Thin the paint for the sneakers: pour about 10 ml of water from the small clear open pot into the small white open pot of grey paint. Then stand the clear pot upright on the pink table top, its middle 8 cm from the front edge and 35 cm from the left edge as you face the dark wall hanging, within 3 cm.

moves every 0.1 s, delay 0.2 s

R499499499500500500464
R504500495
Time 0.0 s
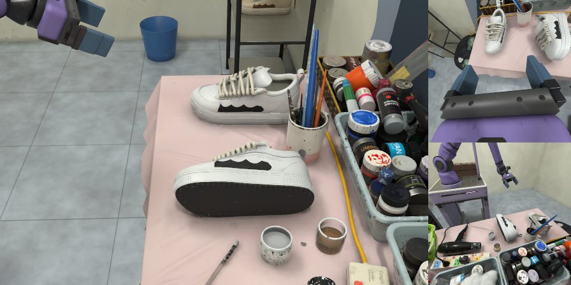C539 R453594447580552531531508405094e402475386

R511502488499501501500
R521505479499502502500
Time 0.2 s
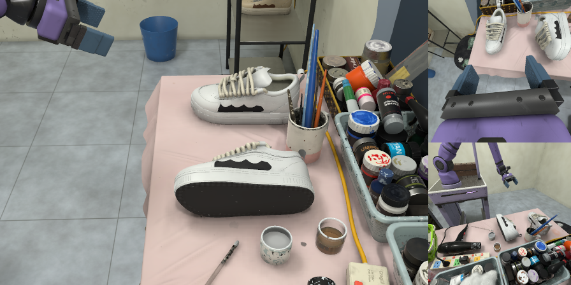C539 R453594447580552531531508405079e402475386

R529507472498502503500
R534508467498502504500
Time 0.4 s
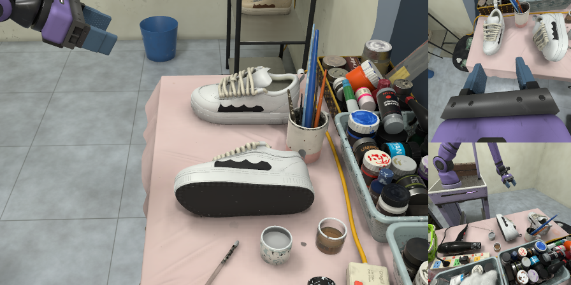C539 R456595444580553529530508405058e403475385

R536509465498502504500
R538510464498503504500
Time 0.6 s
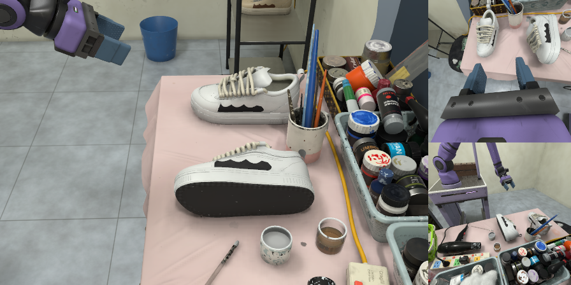C539 R464597438579555527528507404058e407474384

R538510464498503504500
R537509464498502504500
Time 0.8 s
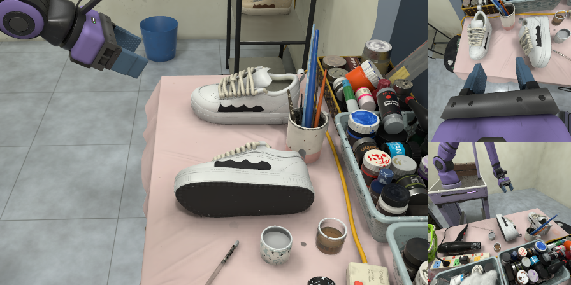C539 R472599430577558525527506404058e413474381

R537509464498502504500
R537509464498503504500
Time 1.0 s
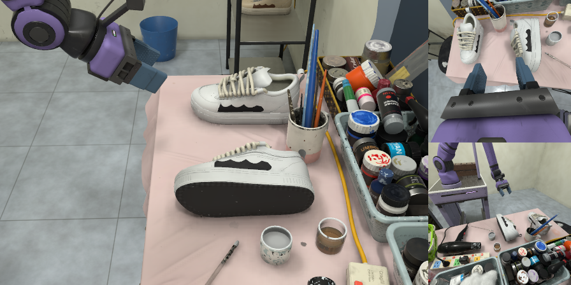C539 R480602422576561523524506403058e418475378

R537510464498503504500
R537510465498503504500e525506487
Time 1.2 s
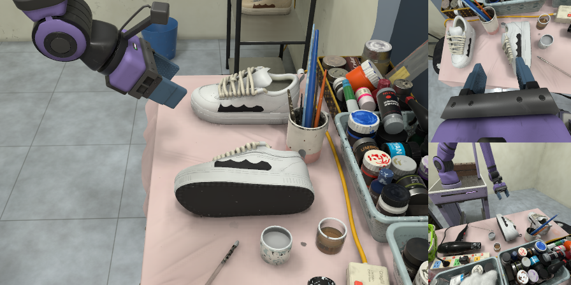C539 R488604415574564521522505403058e425475375

R537511466498503504500
R538513467498502504500
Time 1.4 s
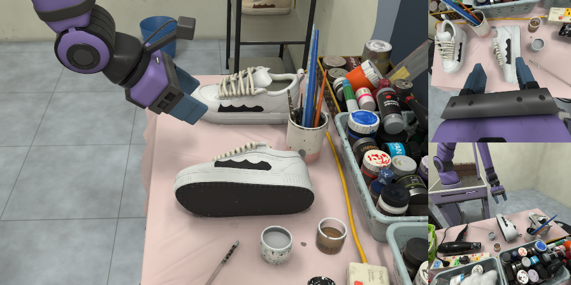C539 R496607407573566518520504402058e431476371

R539515468498502504500
R538518472498503504500
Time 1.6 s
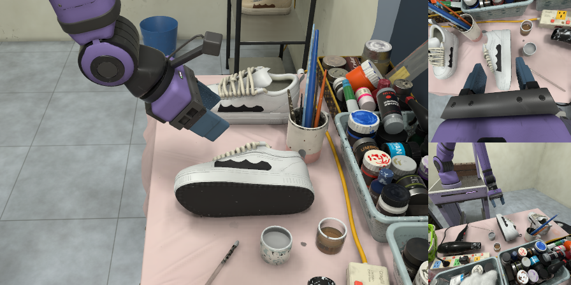C539 R505610400571569515518503402058e436478369

R539520475498503504500
R539524477498503504500
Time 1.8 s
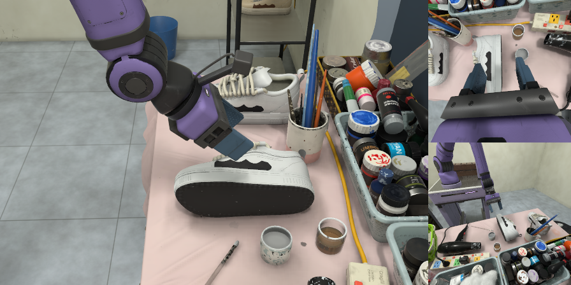C539 R513613393569571513516502401058e443480365

R539527480499503504500e528528496
R536528487499502503500
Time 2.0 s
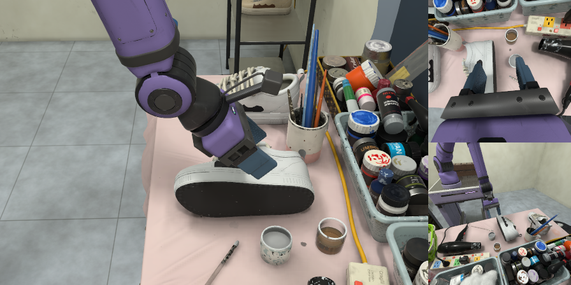C539 R522618388567574510514501401058e449485363

R532529492499502502500
R526526496499501502500
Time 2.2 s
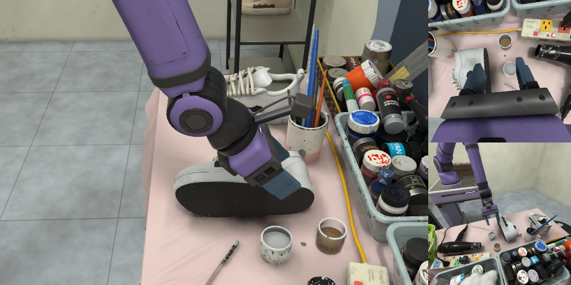C539 R531625384565576508512501401058e455491362

R517519499500501502500
R509510500
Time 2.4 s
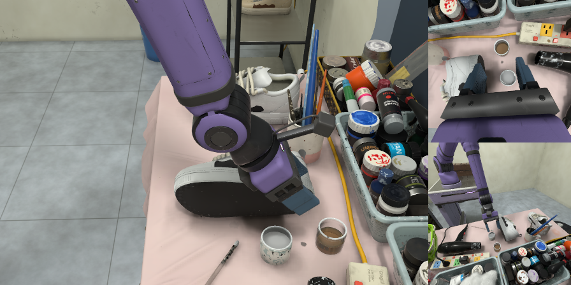C539 R537632382563577507510500401058e460498362

hold
hold
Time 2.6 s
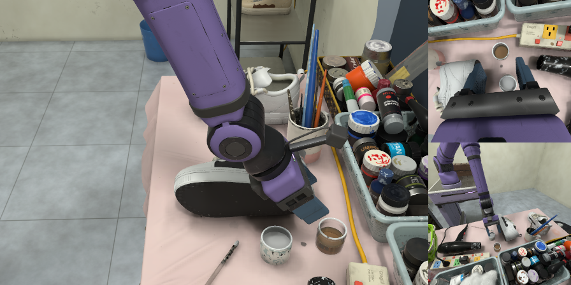C539 R541635382562578506510500400058e463503363

hold
hold
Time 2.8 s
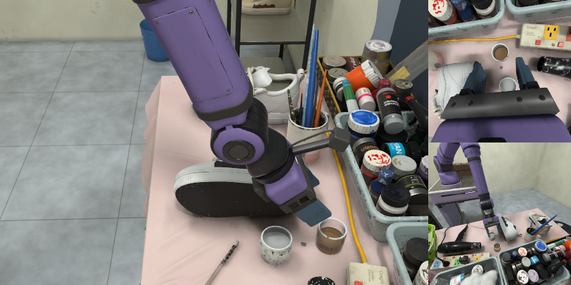C539 R541636382562578506510500400058e464504363

hold
R498498500
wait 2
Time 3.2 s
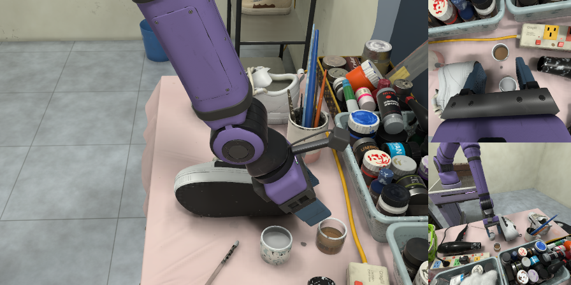C539 R541636382562578506510500400058e464504363

R500499500
R504505500
R510512501
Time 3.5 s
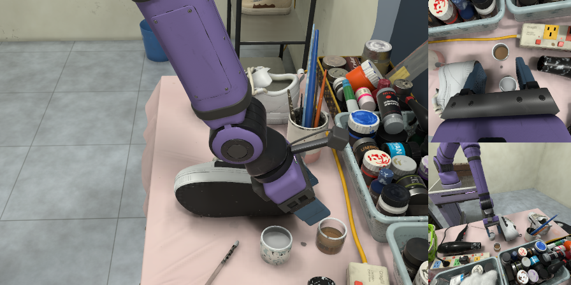C539 R541636382563578506510501400058e464504363

R516521502
R518526503
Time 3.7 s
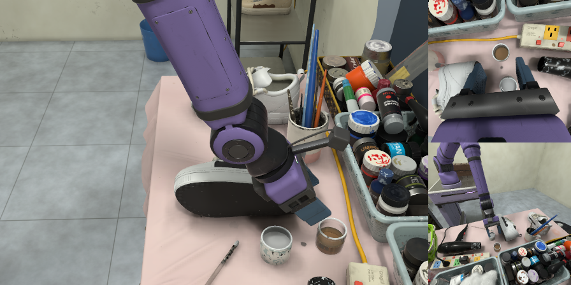C539 R542637382563578506510501400058e464505363

R515527502
R511524501e508528505
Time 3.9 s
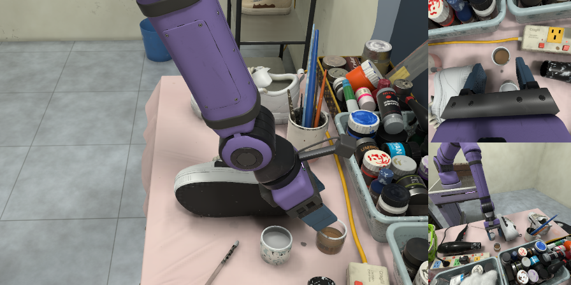C539 R545641383562578506510500400058e467510363

R508519500e505522505
R506515500e505517502
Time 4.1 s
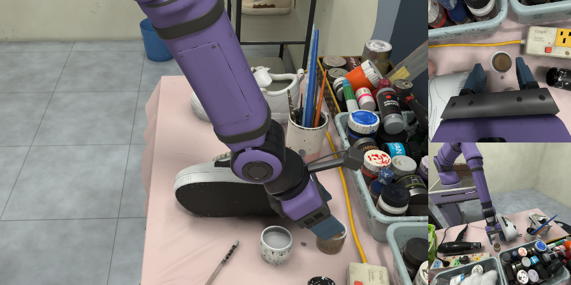C539 R549647384562578506510500400058e469517364

R504512500e505514500
R503510500e504512500
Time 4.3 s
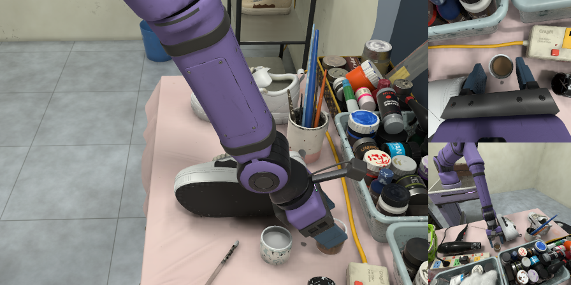C539 R551652384562578506510500400058e471522365

R502505500e503508500
R500501500e501503500
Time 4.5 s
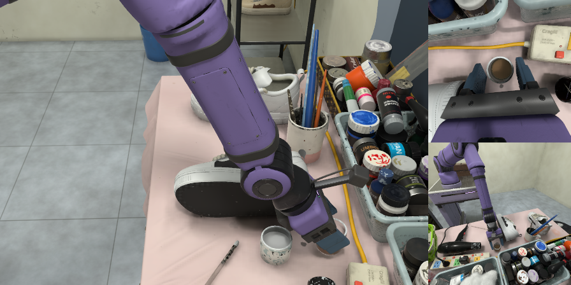C539 R552655384562578506510500400058e472525365

Re500501500
hold
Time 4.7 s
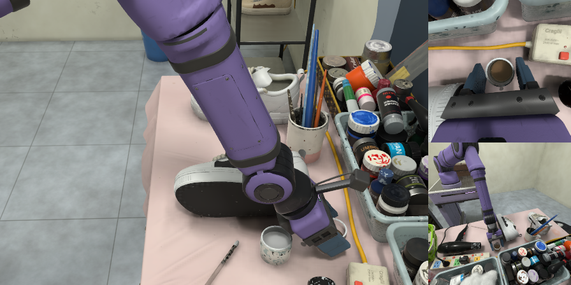C539 R553657384562578506510500400058e472526365

R499499499500500500496
hold
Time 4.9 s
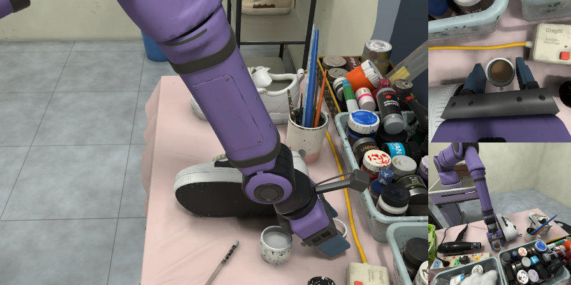C539 R553657384562578506510501400058e472527365

R499498500500500500496
R499498500
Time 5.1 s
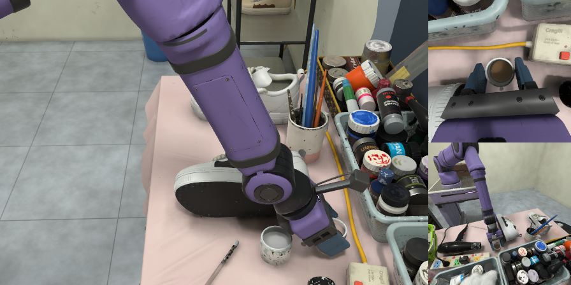C539 R553657384562578506510500400054e472527365

R499499500500500500496
hold
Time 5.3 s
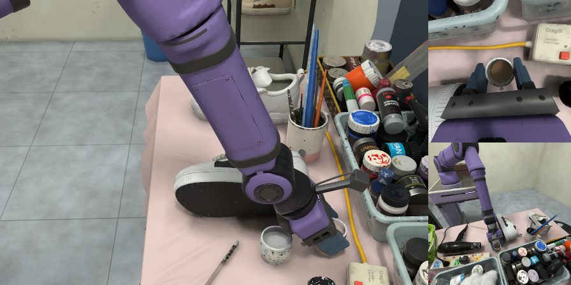C539 R552657384562578506510500400051e472527365

R500499500500500499496
hold
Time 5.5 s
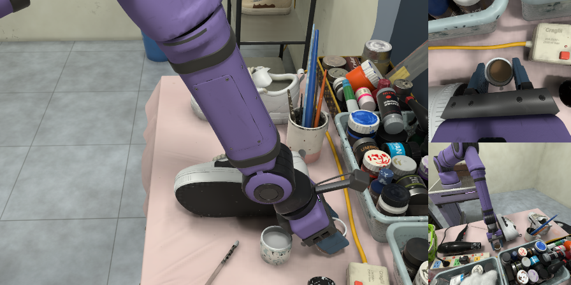C539 R552657384562578506510500400047e472527365

R499497499500500500500
R499489499
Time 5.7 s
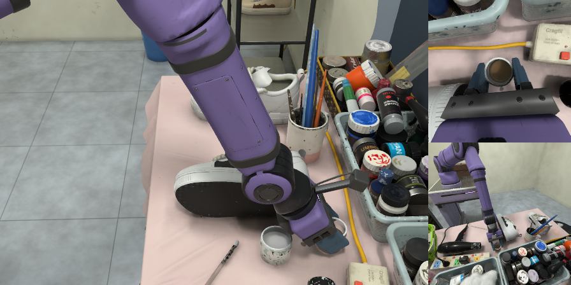C539 R553657384563578506510500400045e472527365

R499478499500500501496
R496466500499500504500
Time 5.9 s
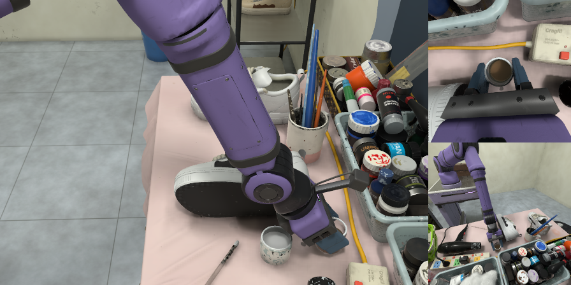C539 R552656384563578506510500400045e472526365

R490460499499499507500
R475470496499498512500
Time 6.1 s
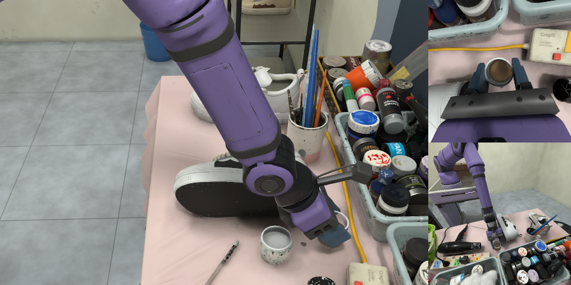C539 R552651383562579506510500400045e471523365

R461486492498498516500
R453495491497498517500
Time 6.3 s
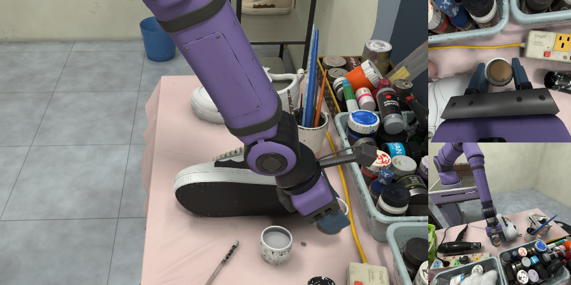C539 R550643383557582506511500401045e467515366

R452498492497497517500
R456500491497497518500
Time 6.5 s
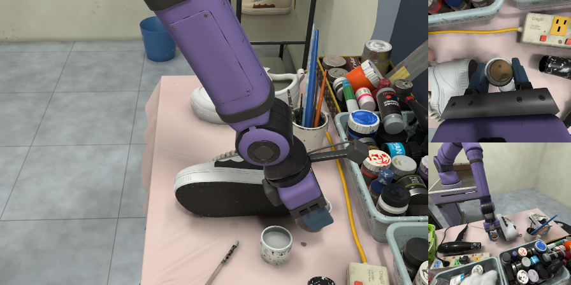C539 R540641382546589506512500401045e464509366

R460502493497497518500
R472506495497498517500
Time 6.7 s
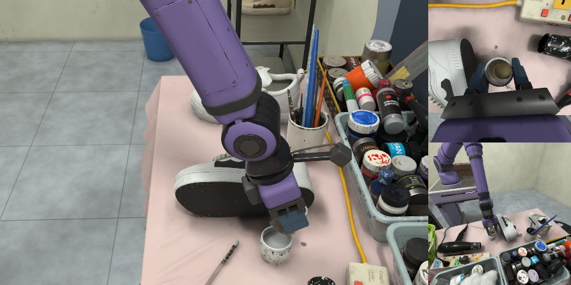C539 R530641380534594505514500401045e461504367

R485509498498499516500
R494509498498500512500
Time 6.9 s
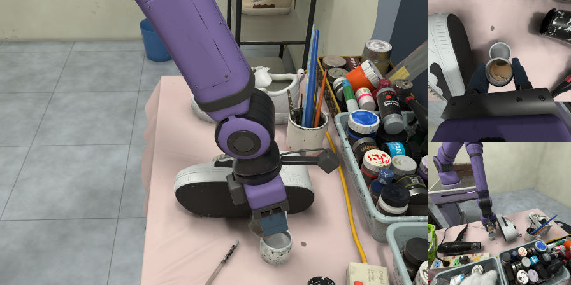C539 R522641379521598503516500401045e459503369

R497505499498500508500
R498502500
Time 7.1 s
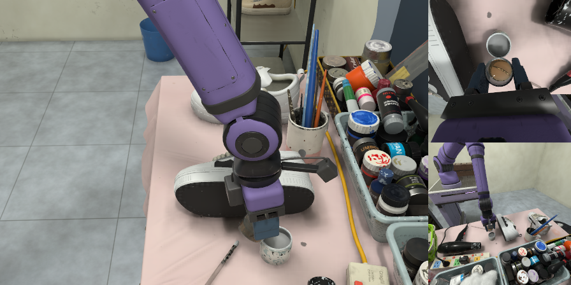C539 R520644378510599502517500401045e458505371

R499500500
hold
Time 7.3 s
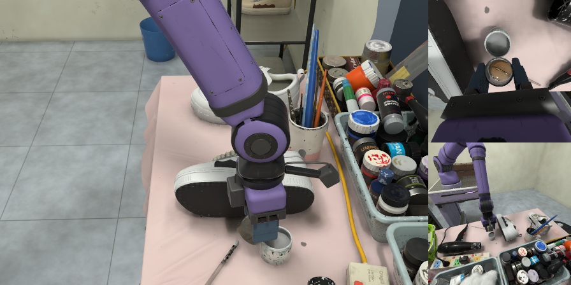C539 R520645378506600501517500401045e459508372

hold
hold
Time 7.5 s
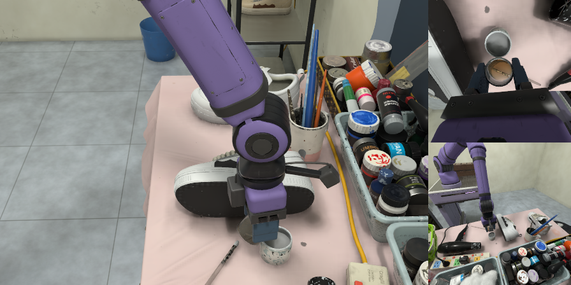C539 R520645378506600501517500401045e459508373

hold
hold
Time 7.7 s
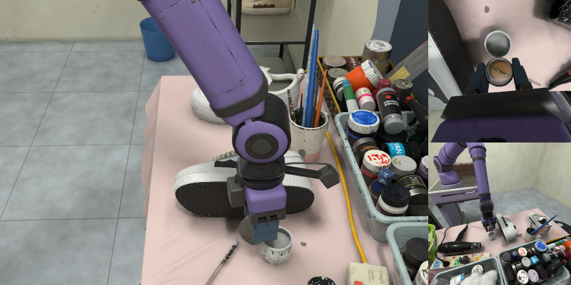C539 R520645378506600501517500401045e459508373

R500499499
hold
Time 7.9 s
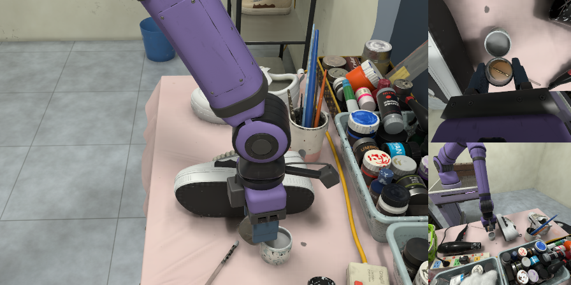C539 R520645378506600501517500401045e459508373

hold
hold
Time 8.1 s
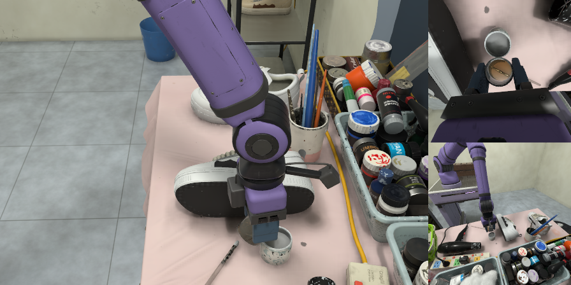C539 R520645378506600501517500401045e459508373

hold
hold
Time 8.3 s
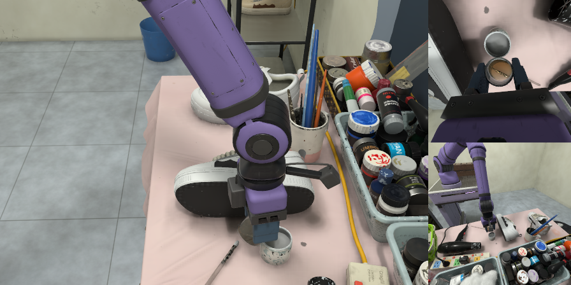C539 R520645378506600501517500401045e459508373

hold
hold
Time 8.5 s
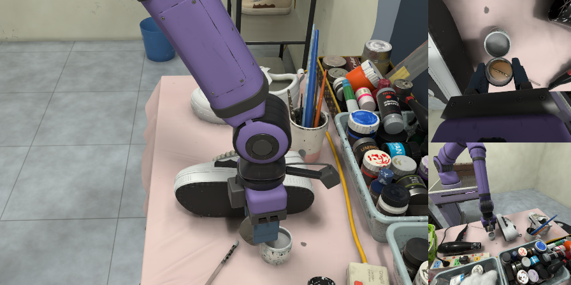C539 R520645378506600501517500401045e459508373

hold
hold
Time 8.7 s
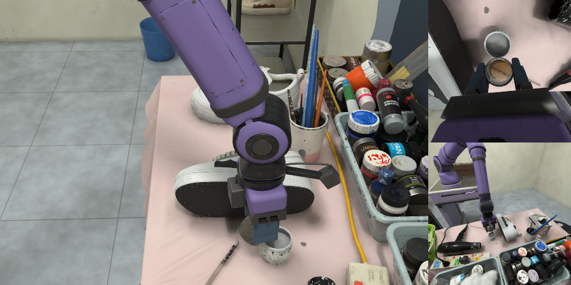C539 R520645378506600501517500401045e459508373

R499500500500500504500
R499501499499500508500
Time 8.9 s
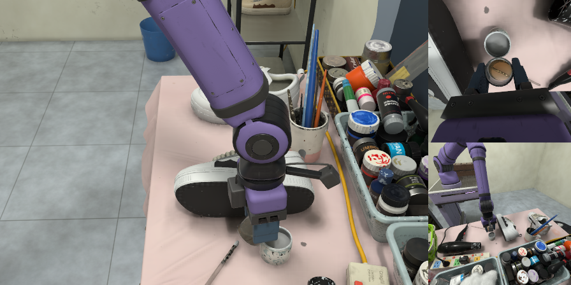C539 R520645378506600501517500401045e459508373

R500501498498500510500
R499501498498500512500
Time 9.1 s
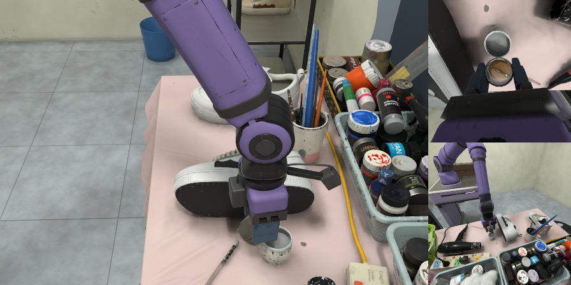C539 R520645378502600500517500401045e459509373

R499500499498500511500e505516504
R500500499498500510500e503517507
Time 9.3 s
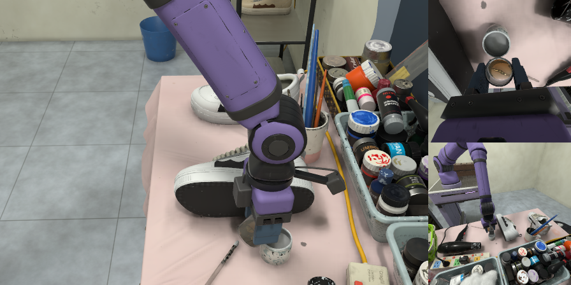C539 R520646378494600499517500401045e460511373

R499500501499500509500e501516507
R499500499499500507500e502514505
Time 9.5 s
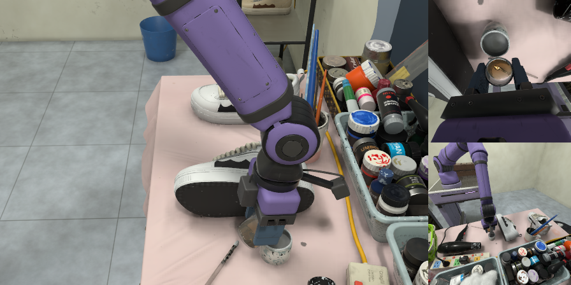C539 R520646377485599497517500401045e461515374

R500499500499500506500
R500499499499500506500
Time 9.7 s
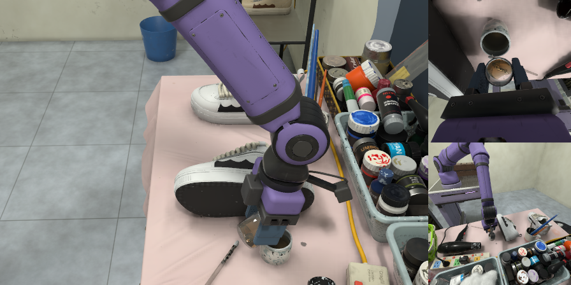C539 R520646377479598497517500401045e462518375

R499499499499500505500
R499499500499500505500
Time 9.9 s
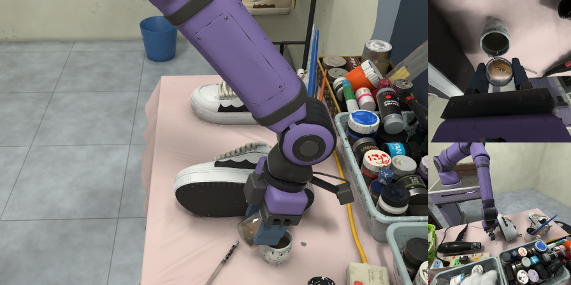C539 R520646377475597496517500401045e462520376

R500499500499500506500
R500500499499500506500
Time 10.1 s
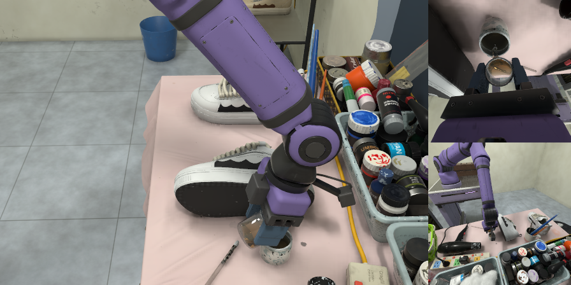C539 R520646377471596495517500401045e463522376

R499499500499500505500
R499499501499500504500
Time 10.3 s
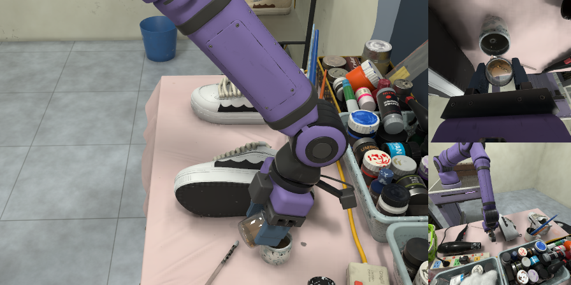C539 R520647377467594494517500401045e464524375

R499499500500500503500
R499499499
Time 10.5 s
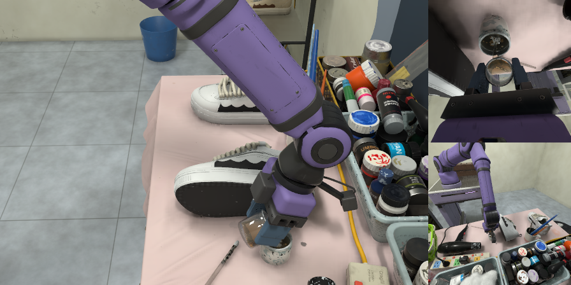C539 R520647378463593493517500401045e465525375

hold
hold
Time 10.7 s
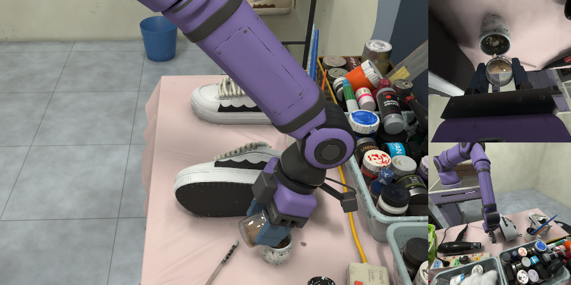C539 R520647377461592493517500401045e466527374

hold
hold
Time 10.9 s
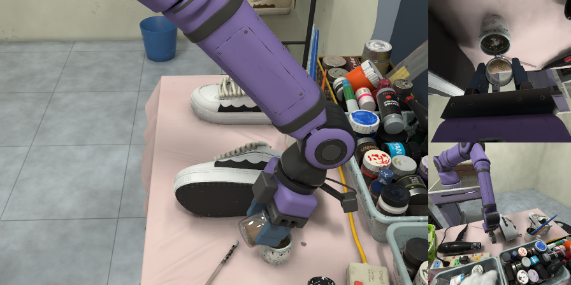C539 R520647378461592494517500401045e466527374

hold
hold
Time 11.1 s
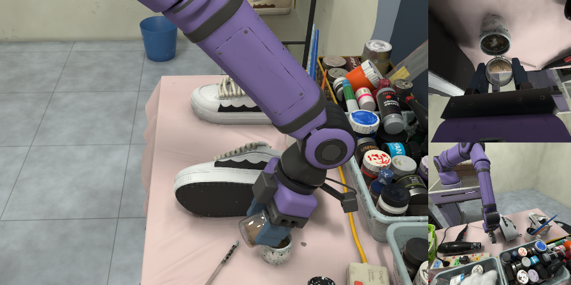C539 R520647377461592494517500401045e466527374

hold
R499499500501500496500
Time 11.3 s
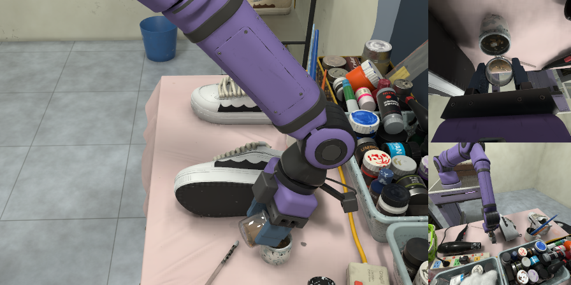C539 R520647377461592494517500401045e466527374

R499499500501500492500
R499498500502500488500
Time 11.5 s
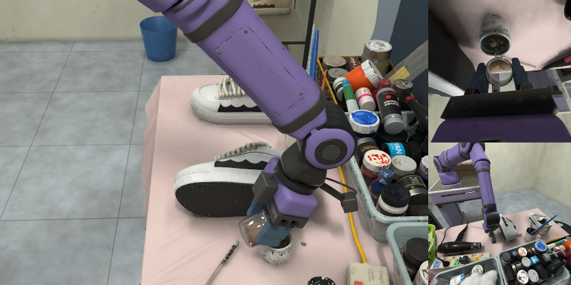C539 R520647377462592494517500401045e466527374

R499496500503500484500
R499489500503500482500
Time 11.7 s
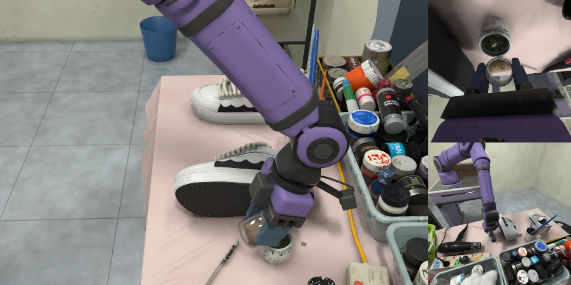C539 R520647378469595495517500401045e464524375

R499481501503500482500
R499470503503500482500
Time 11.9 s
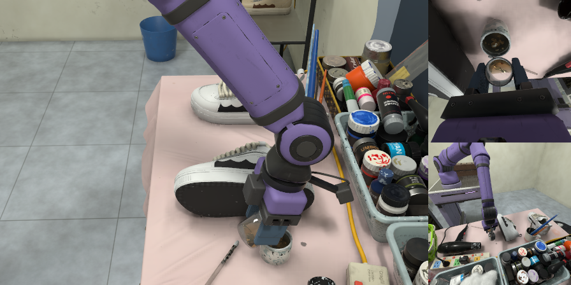C539 R520646378481598497517500401045e462520376

R500462504503500482500
R498459509503499482500
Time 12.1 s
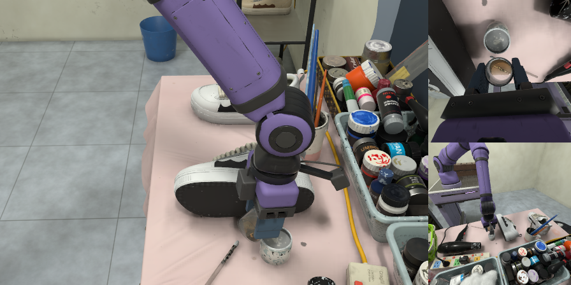C539 R520641378494600499517500401045e458512377

R494463516503498482500
R487473528503496484500
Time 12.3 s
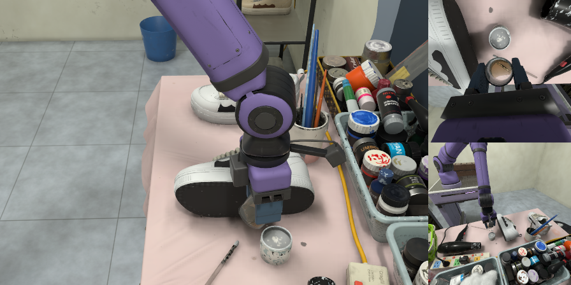C539 R520633379508600502517500401045e453503376

R481484538503493486500
R476493546503492488500
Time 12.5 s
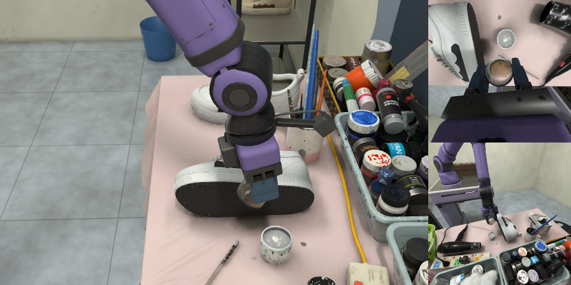C539 R519626384521598504519500402045e447495376

R475497547503492490500
R475500548503491491500
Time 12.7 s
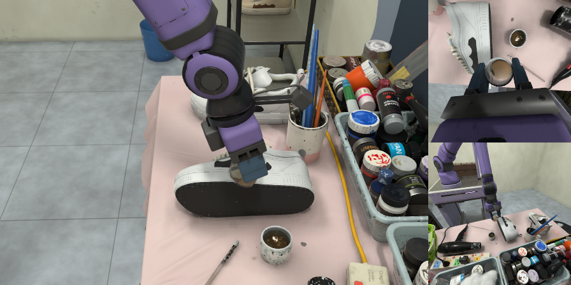C539 R515623393531595508525500403045e442490377

R475500548503491491500
R475499547504491491500
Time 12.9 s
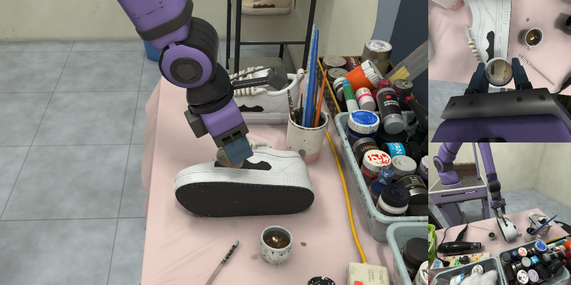C539 R509623403536592511531500405045e438489379

R474500548504491492500e495503506
R475503547505491492500e495507510
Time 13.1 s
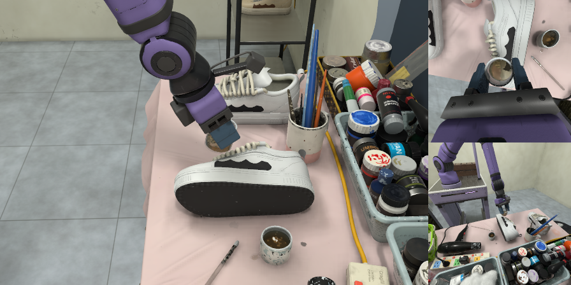C539 R504624414542590516537499407045e436489381

R476508545505492492500e498513512
R480521539504493492500e508523511
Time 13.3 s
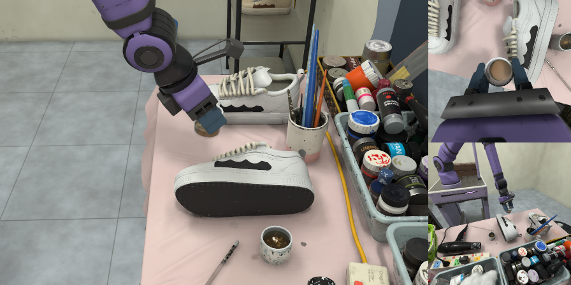C539 R499624424546586521543500410045e434489382

R484534530504495493500e516533512
R491544517503497496500
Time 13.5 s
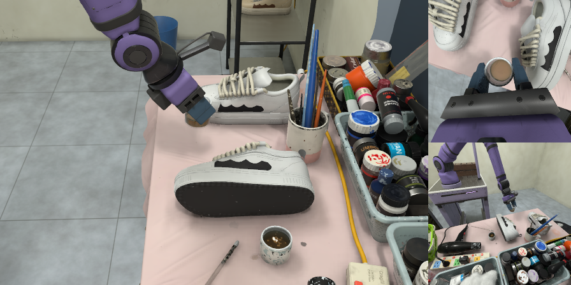C539 R494626434549583527548500412045e433492385

R496546507502498498500
R499540501501499498500
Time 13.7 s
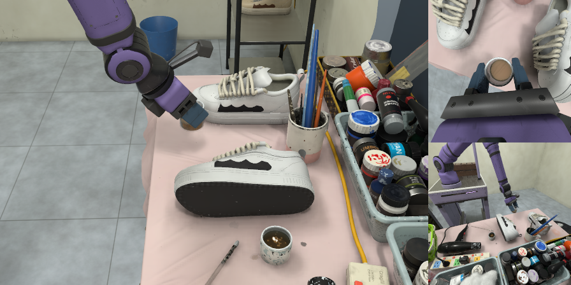C539 R491635440552580531551500414045e436499388

R499531499
R500522498
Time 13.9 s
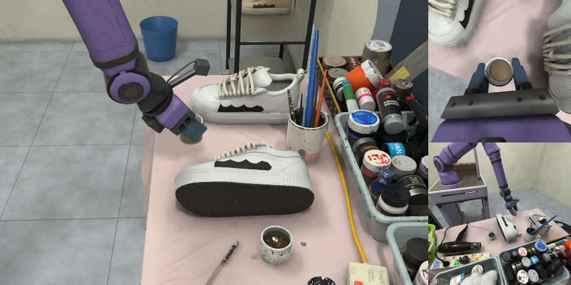C539 R491645441553579532552500415045e441508390

R500517498501500500500
R499508499
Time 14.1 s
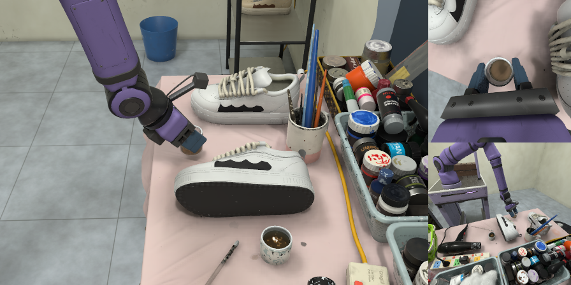C539 R491651441553578532552500415045e443514391

R499502499
hold
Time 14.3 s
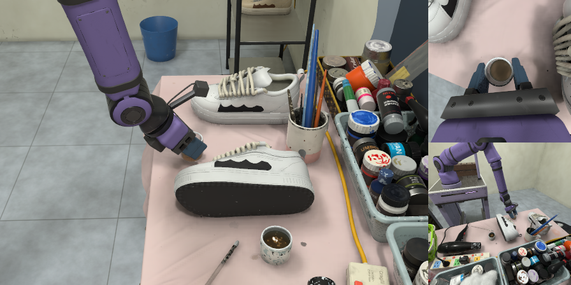C539 R491655441553578533552500415045e445518391

hold
hold
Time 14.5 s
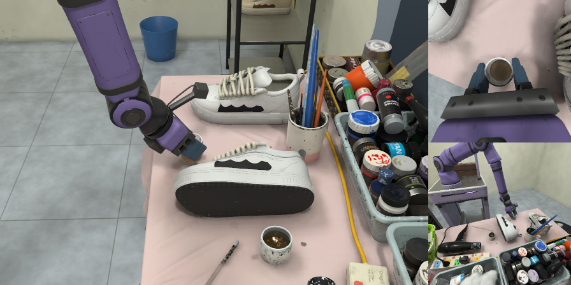C539 R491655441553578533552500415045e446518391

hold
R500500499
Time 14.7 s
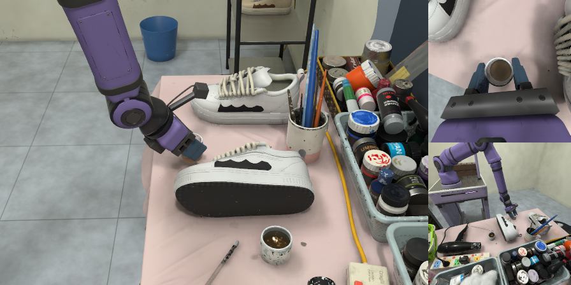C539 R491655441553578533552500415045e446518391

R500502499
R499503499
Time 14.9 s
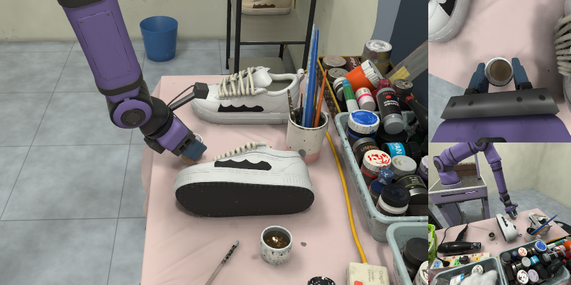C539 R491655441553578533552500415045e446518391

R499503500
R499503500
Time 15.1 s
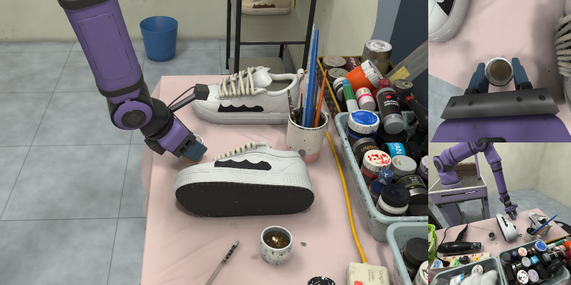C539 R491656441553578533552500415045e446519391

R499503499
R499499499
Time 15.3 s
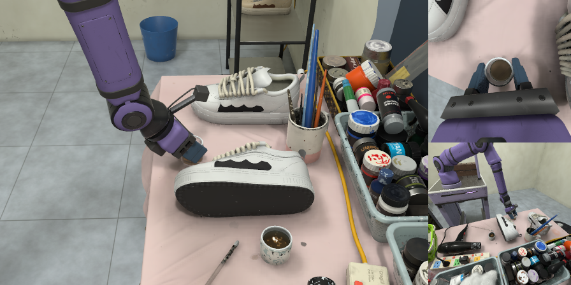C539 R491657441553578533552500415045e446520391

hold
hold
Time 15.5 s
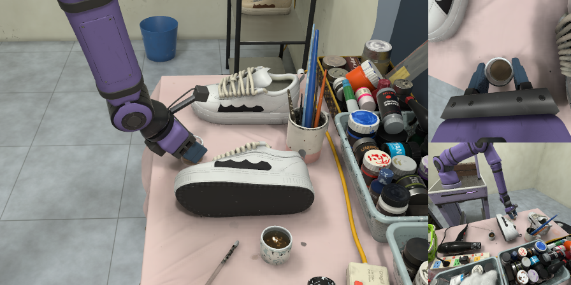C539 R491657441554578533552501415045e446520391

hold
hold
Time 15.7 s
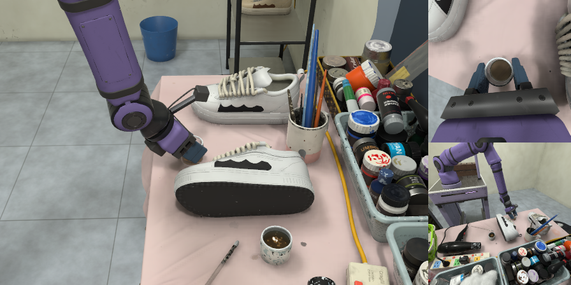C539 R491657441553578533552500415045e446520391

hold
R499499499500500500531
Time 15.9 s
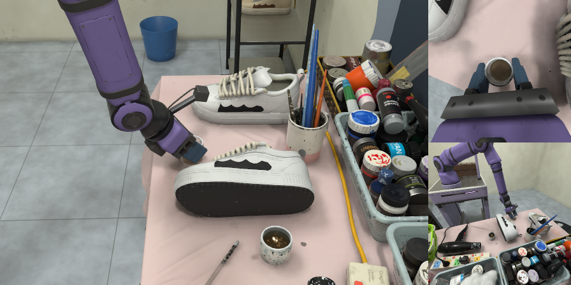C539 R491657441553578533552500415045e446520391

hold
hold
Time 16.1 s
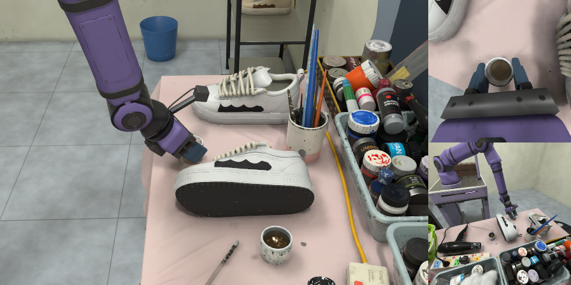C539 R491657441553578533552500415045e446520391

hold
R497495499
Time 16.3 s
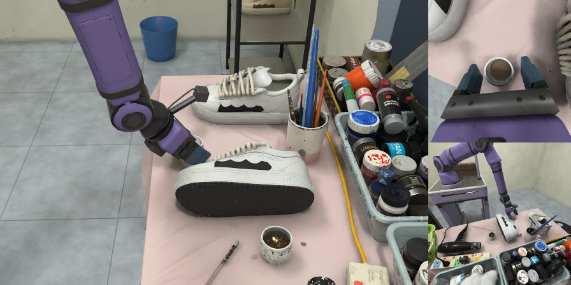C539 R491657441553578533552500415076e447520391

R493485496
R488474493
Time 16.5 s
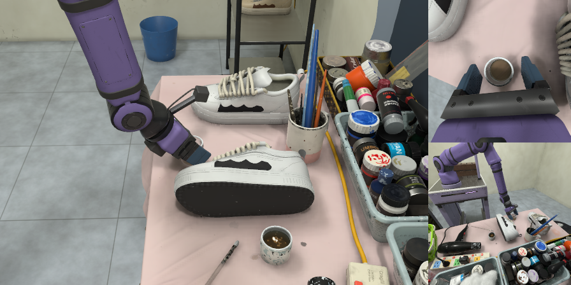C539 R491657441553578533552500415076e447520391

R483462489
R478457486
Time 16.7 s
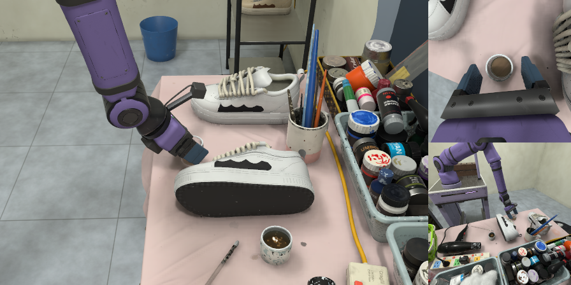C539 R489653440553578533552500415076e446517391

R476457485
R477462486e479463490
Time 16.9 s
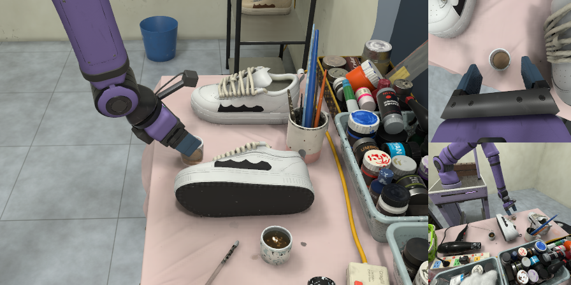C539 R485644437553578533552500415076e444509389

R482471489
R489482493
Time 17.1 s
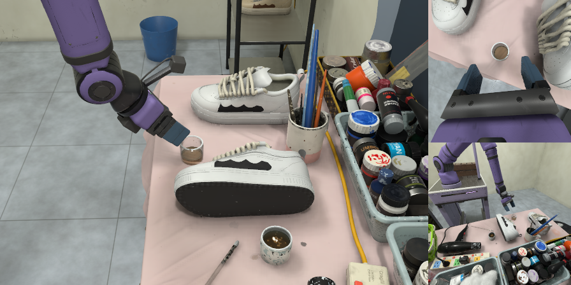C539 R480635434553578533552501415076e440500386

R495492496
hold
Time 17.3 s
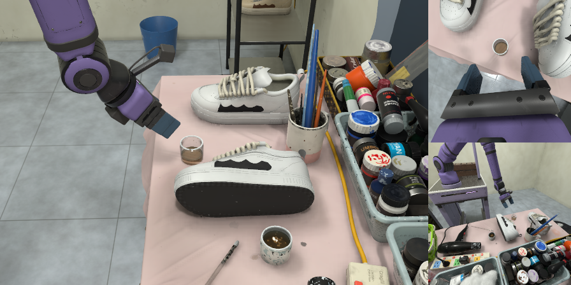C539 R477630432553578533552500415076e436493384

R499499500
hold
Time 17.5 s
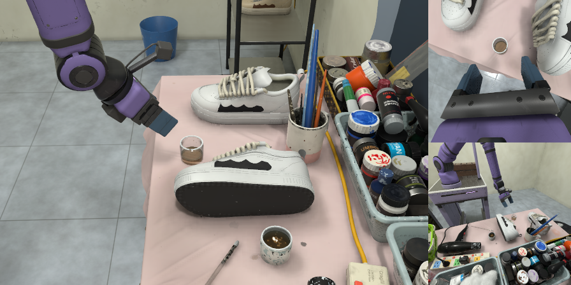C539 R476629432553578533552500415076e435492383

hold
hold
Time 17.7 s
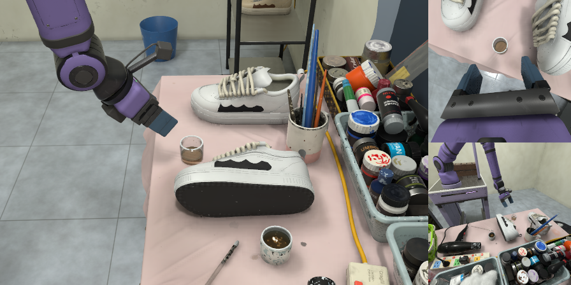C539 R476629432553578533552500415076e435492383

hold
hold
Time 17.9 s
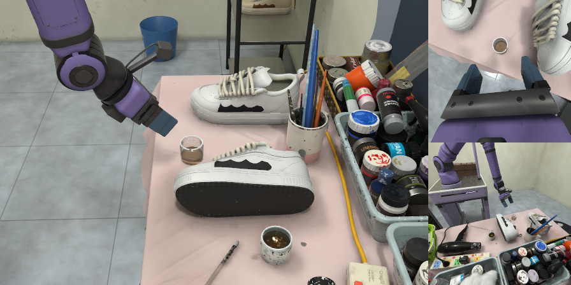C539 R476629432553578533552500415076e435492383

hold
hold
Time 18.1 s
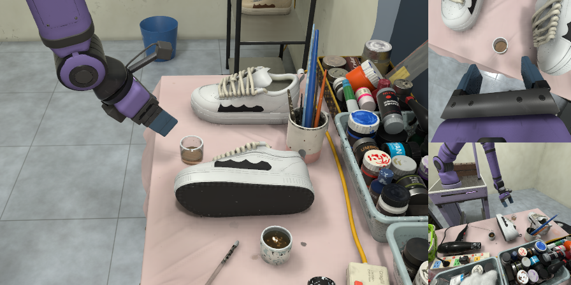C539 R476629432553578533552500415076e435492383

hold
hold
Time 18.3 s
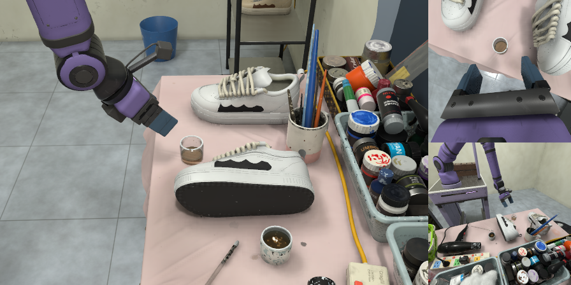C539 R476629432553578533552500415076e435492383

hold
hold
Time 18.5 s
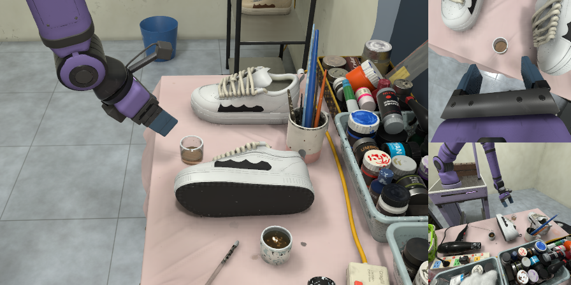C539 R476629432553578533552500415076e435492383

hold
hold
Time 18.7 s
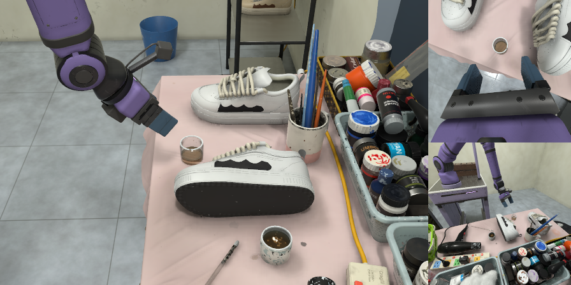C539 R476629432553578533552500415076e435492383

hold
hold
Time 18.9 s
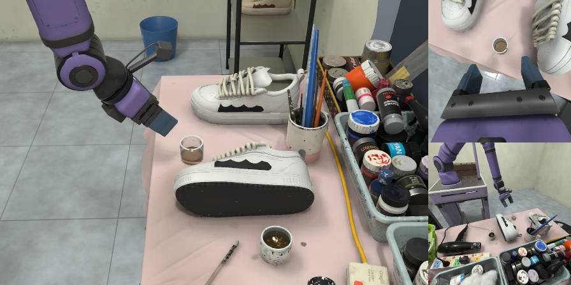C539 R476629432553578533552500415076e435492383

hold
hold
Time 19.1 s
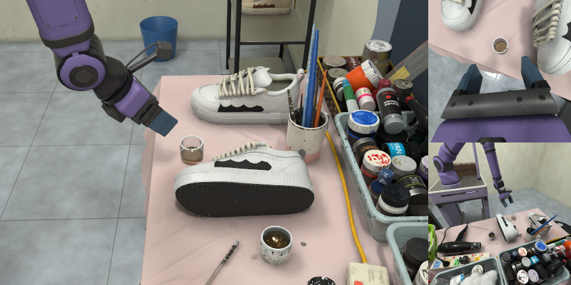C539 R476629432553578533552500415076e435492383

done
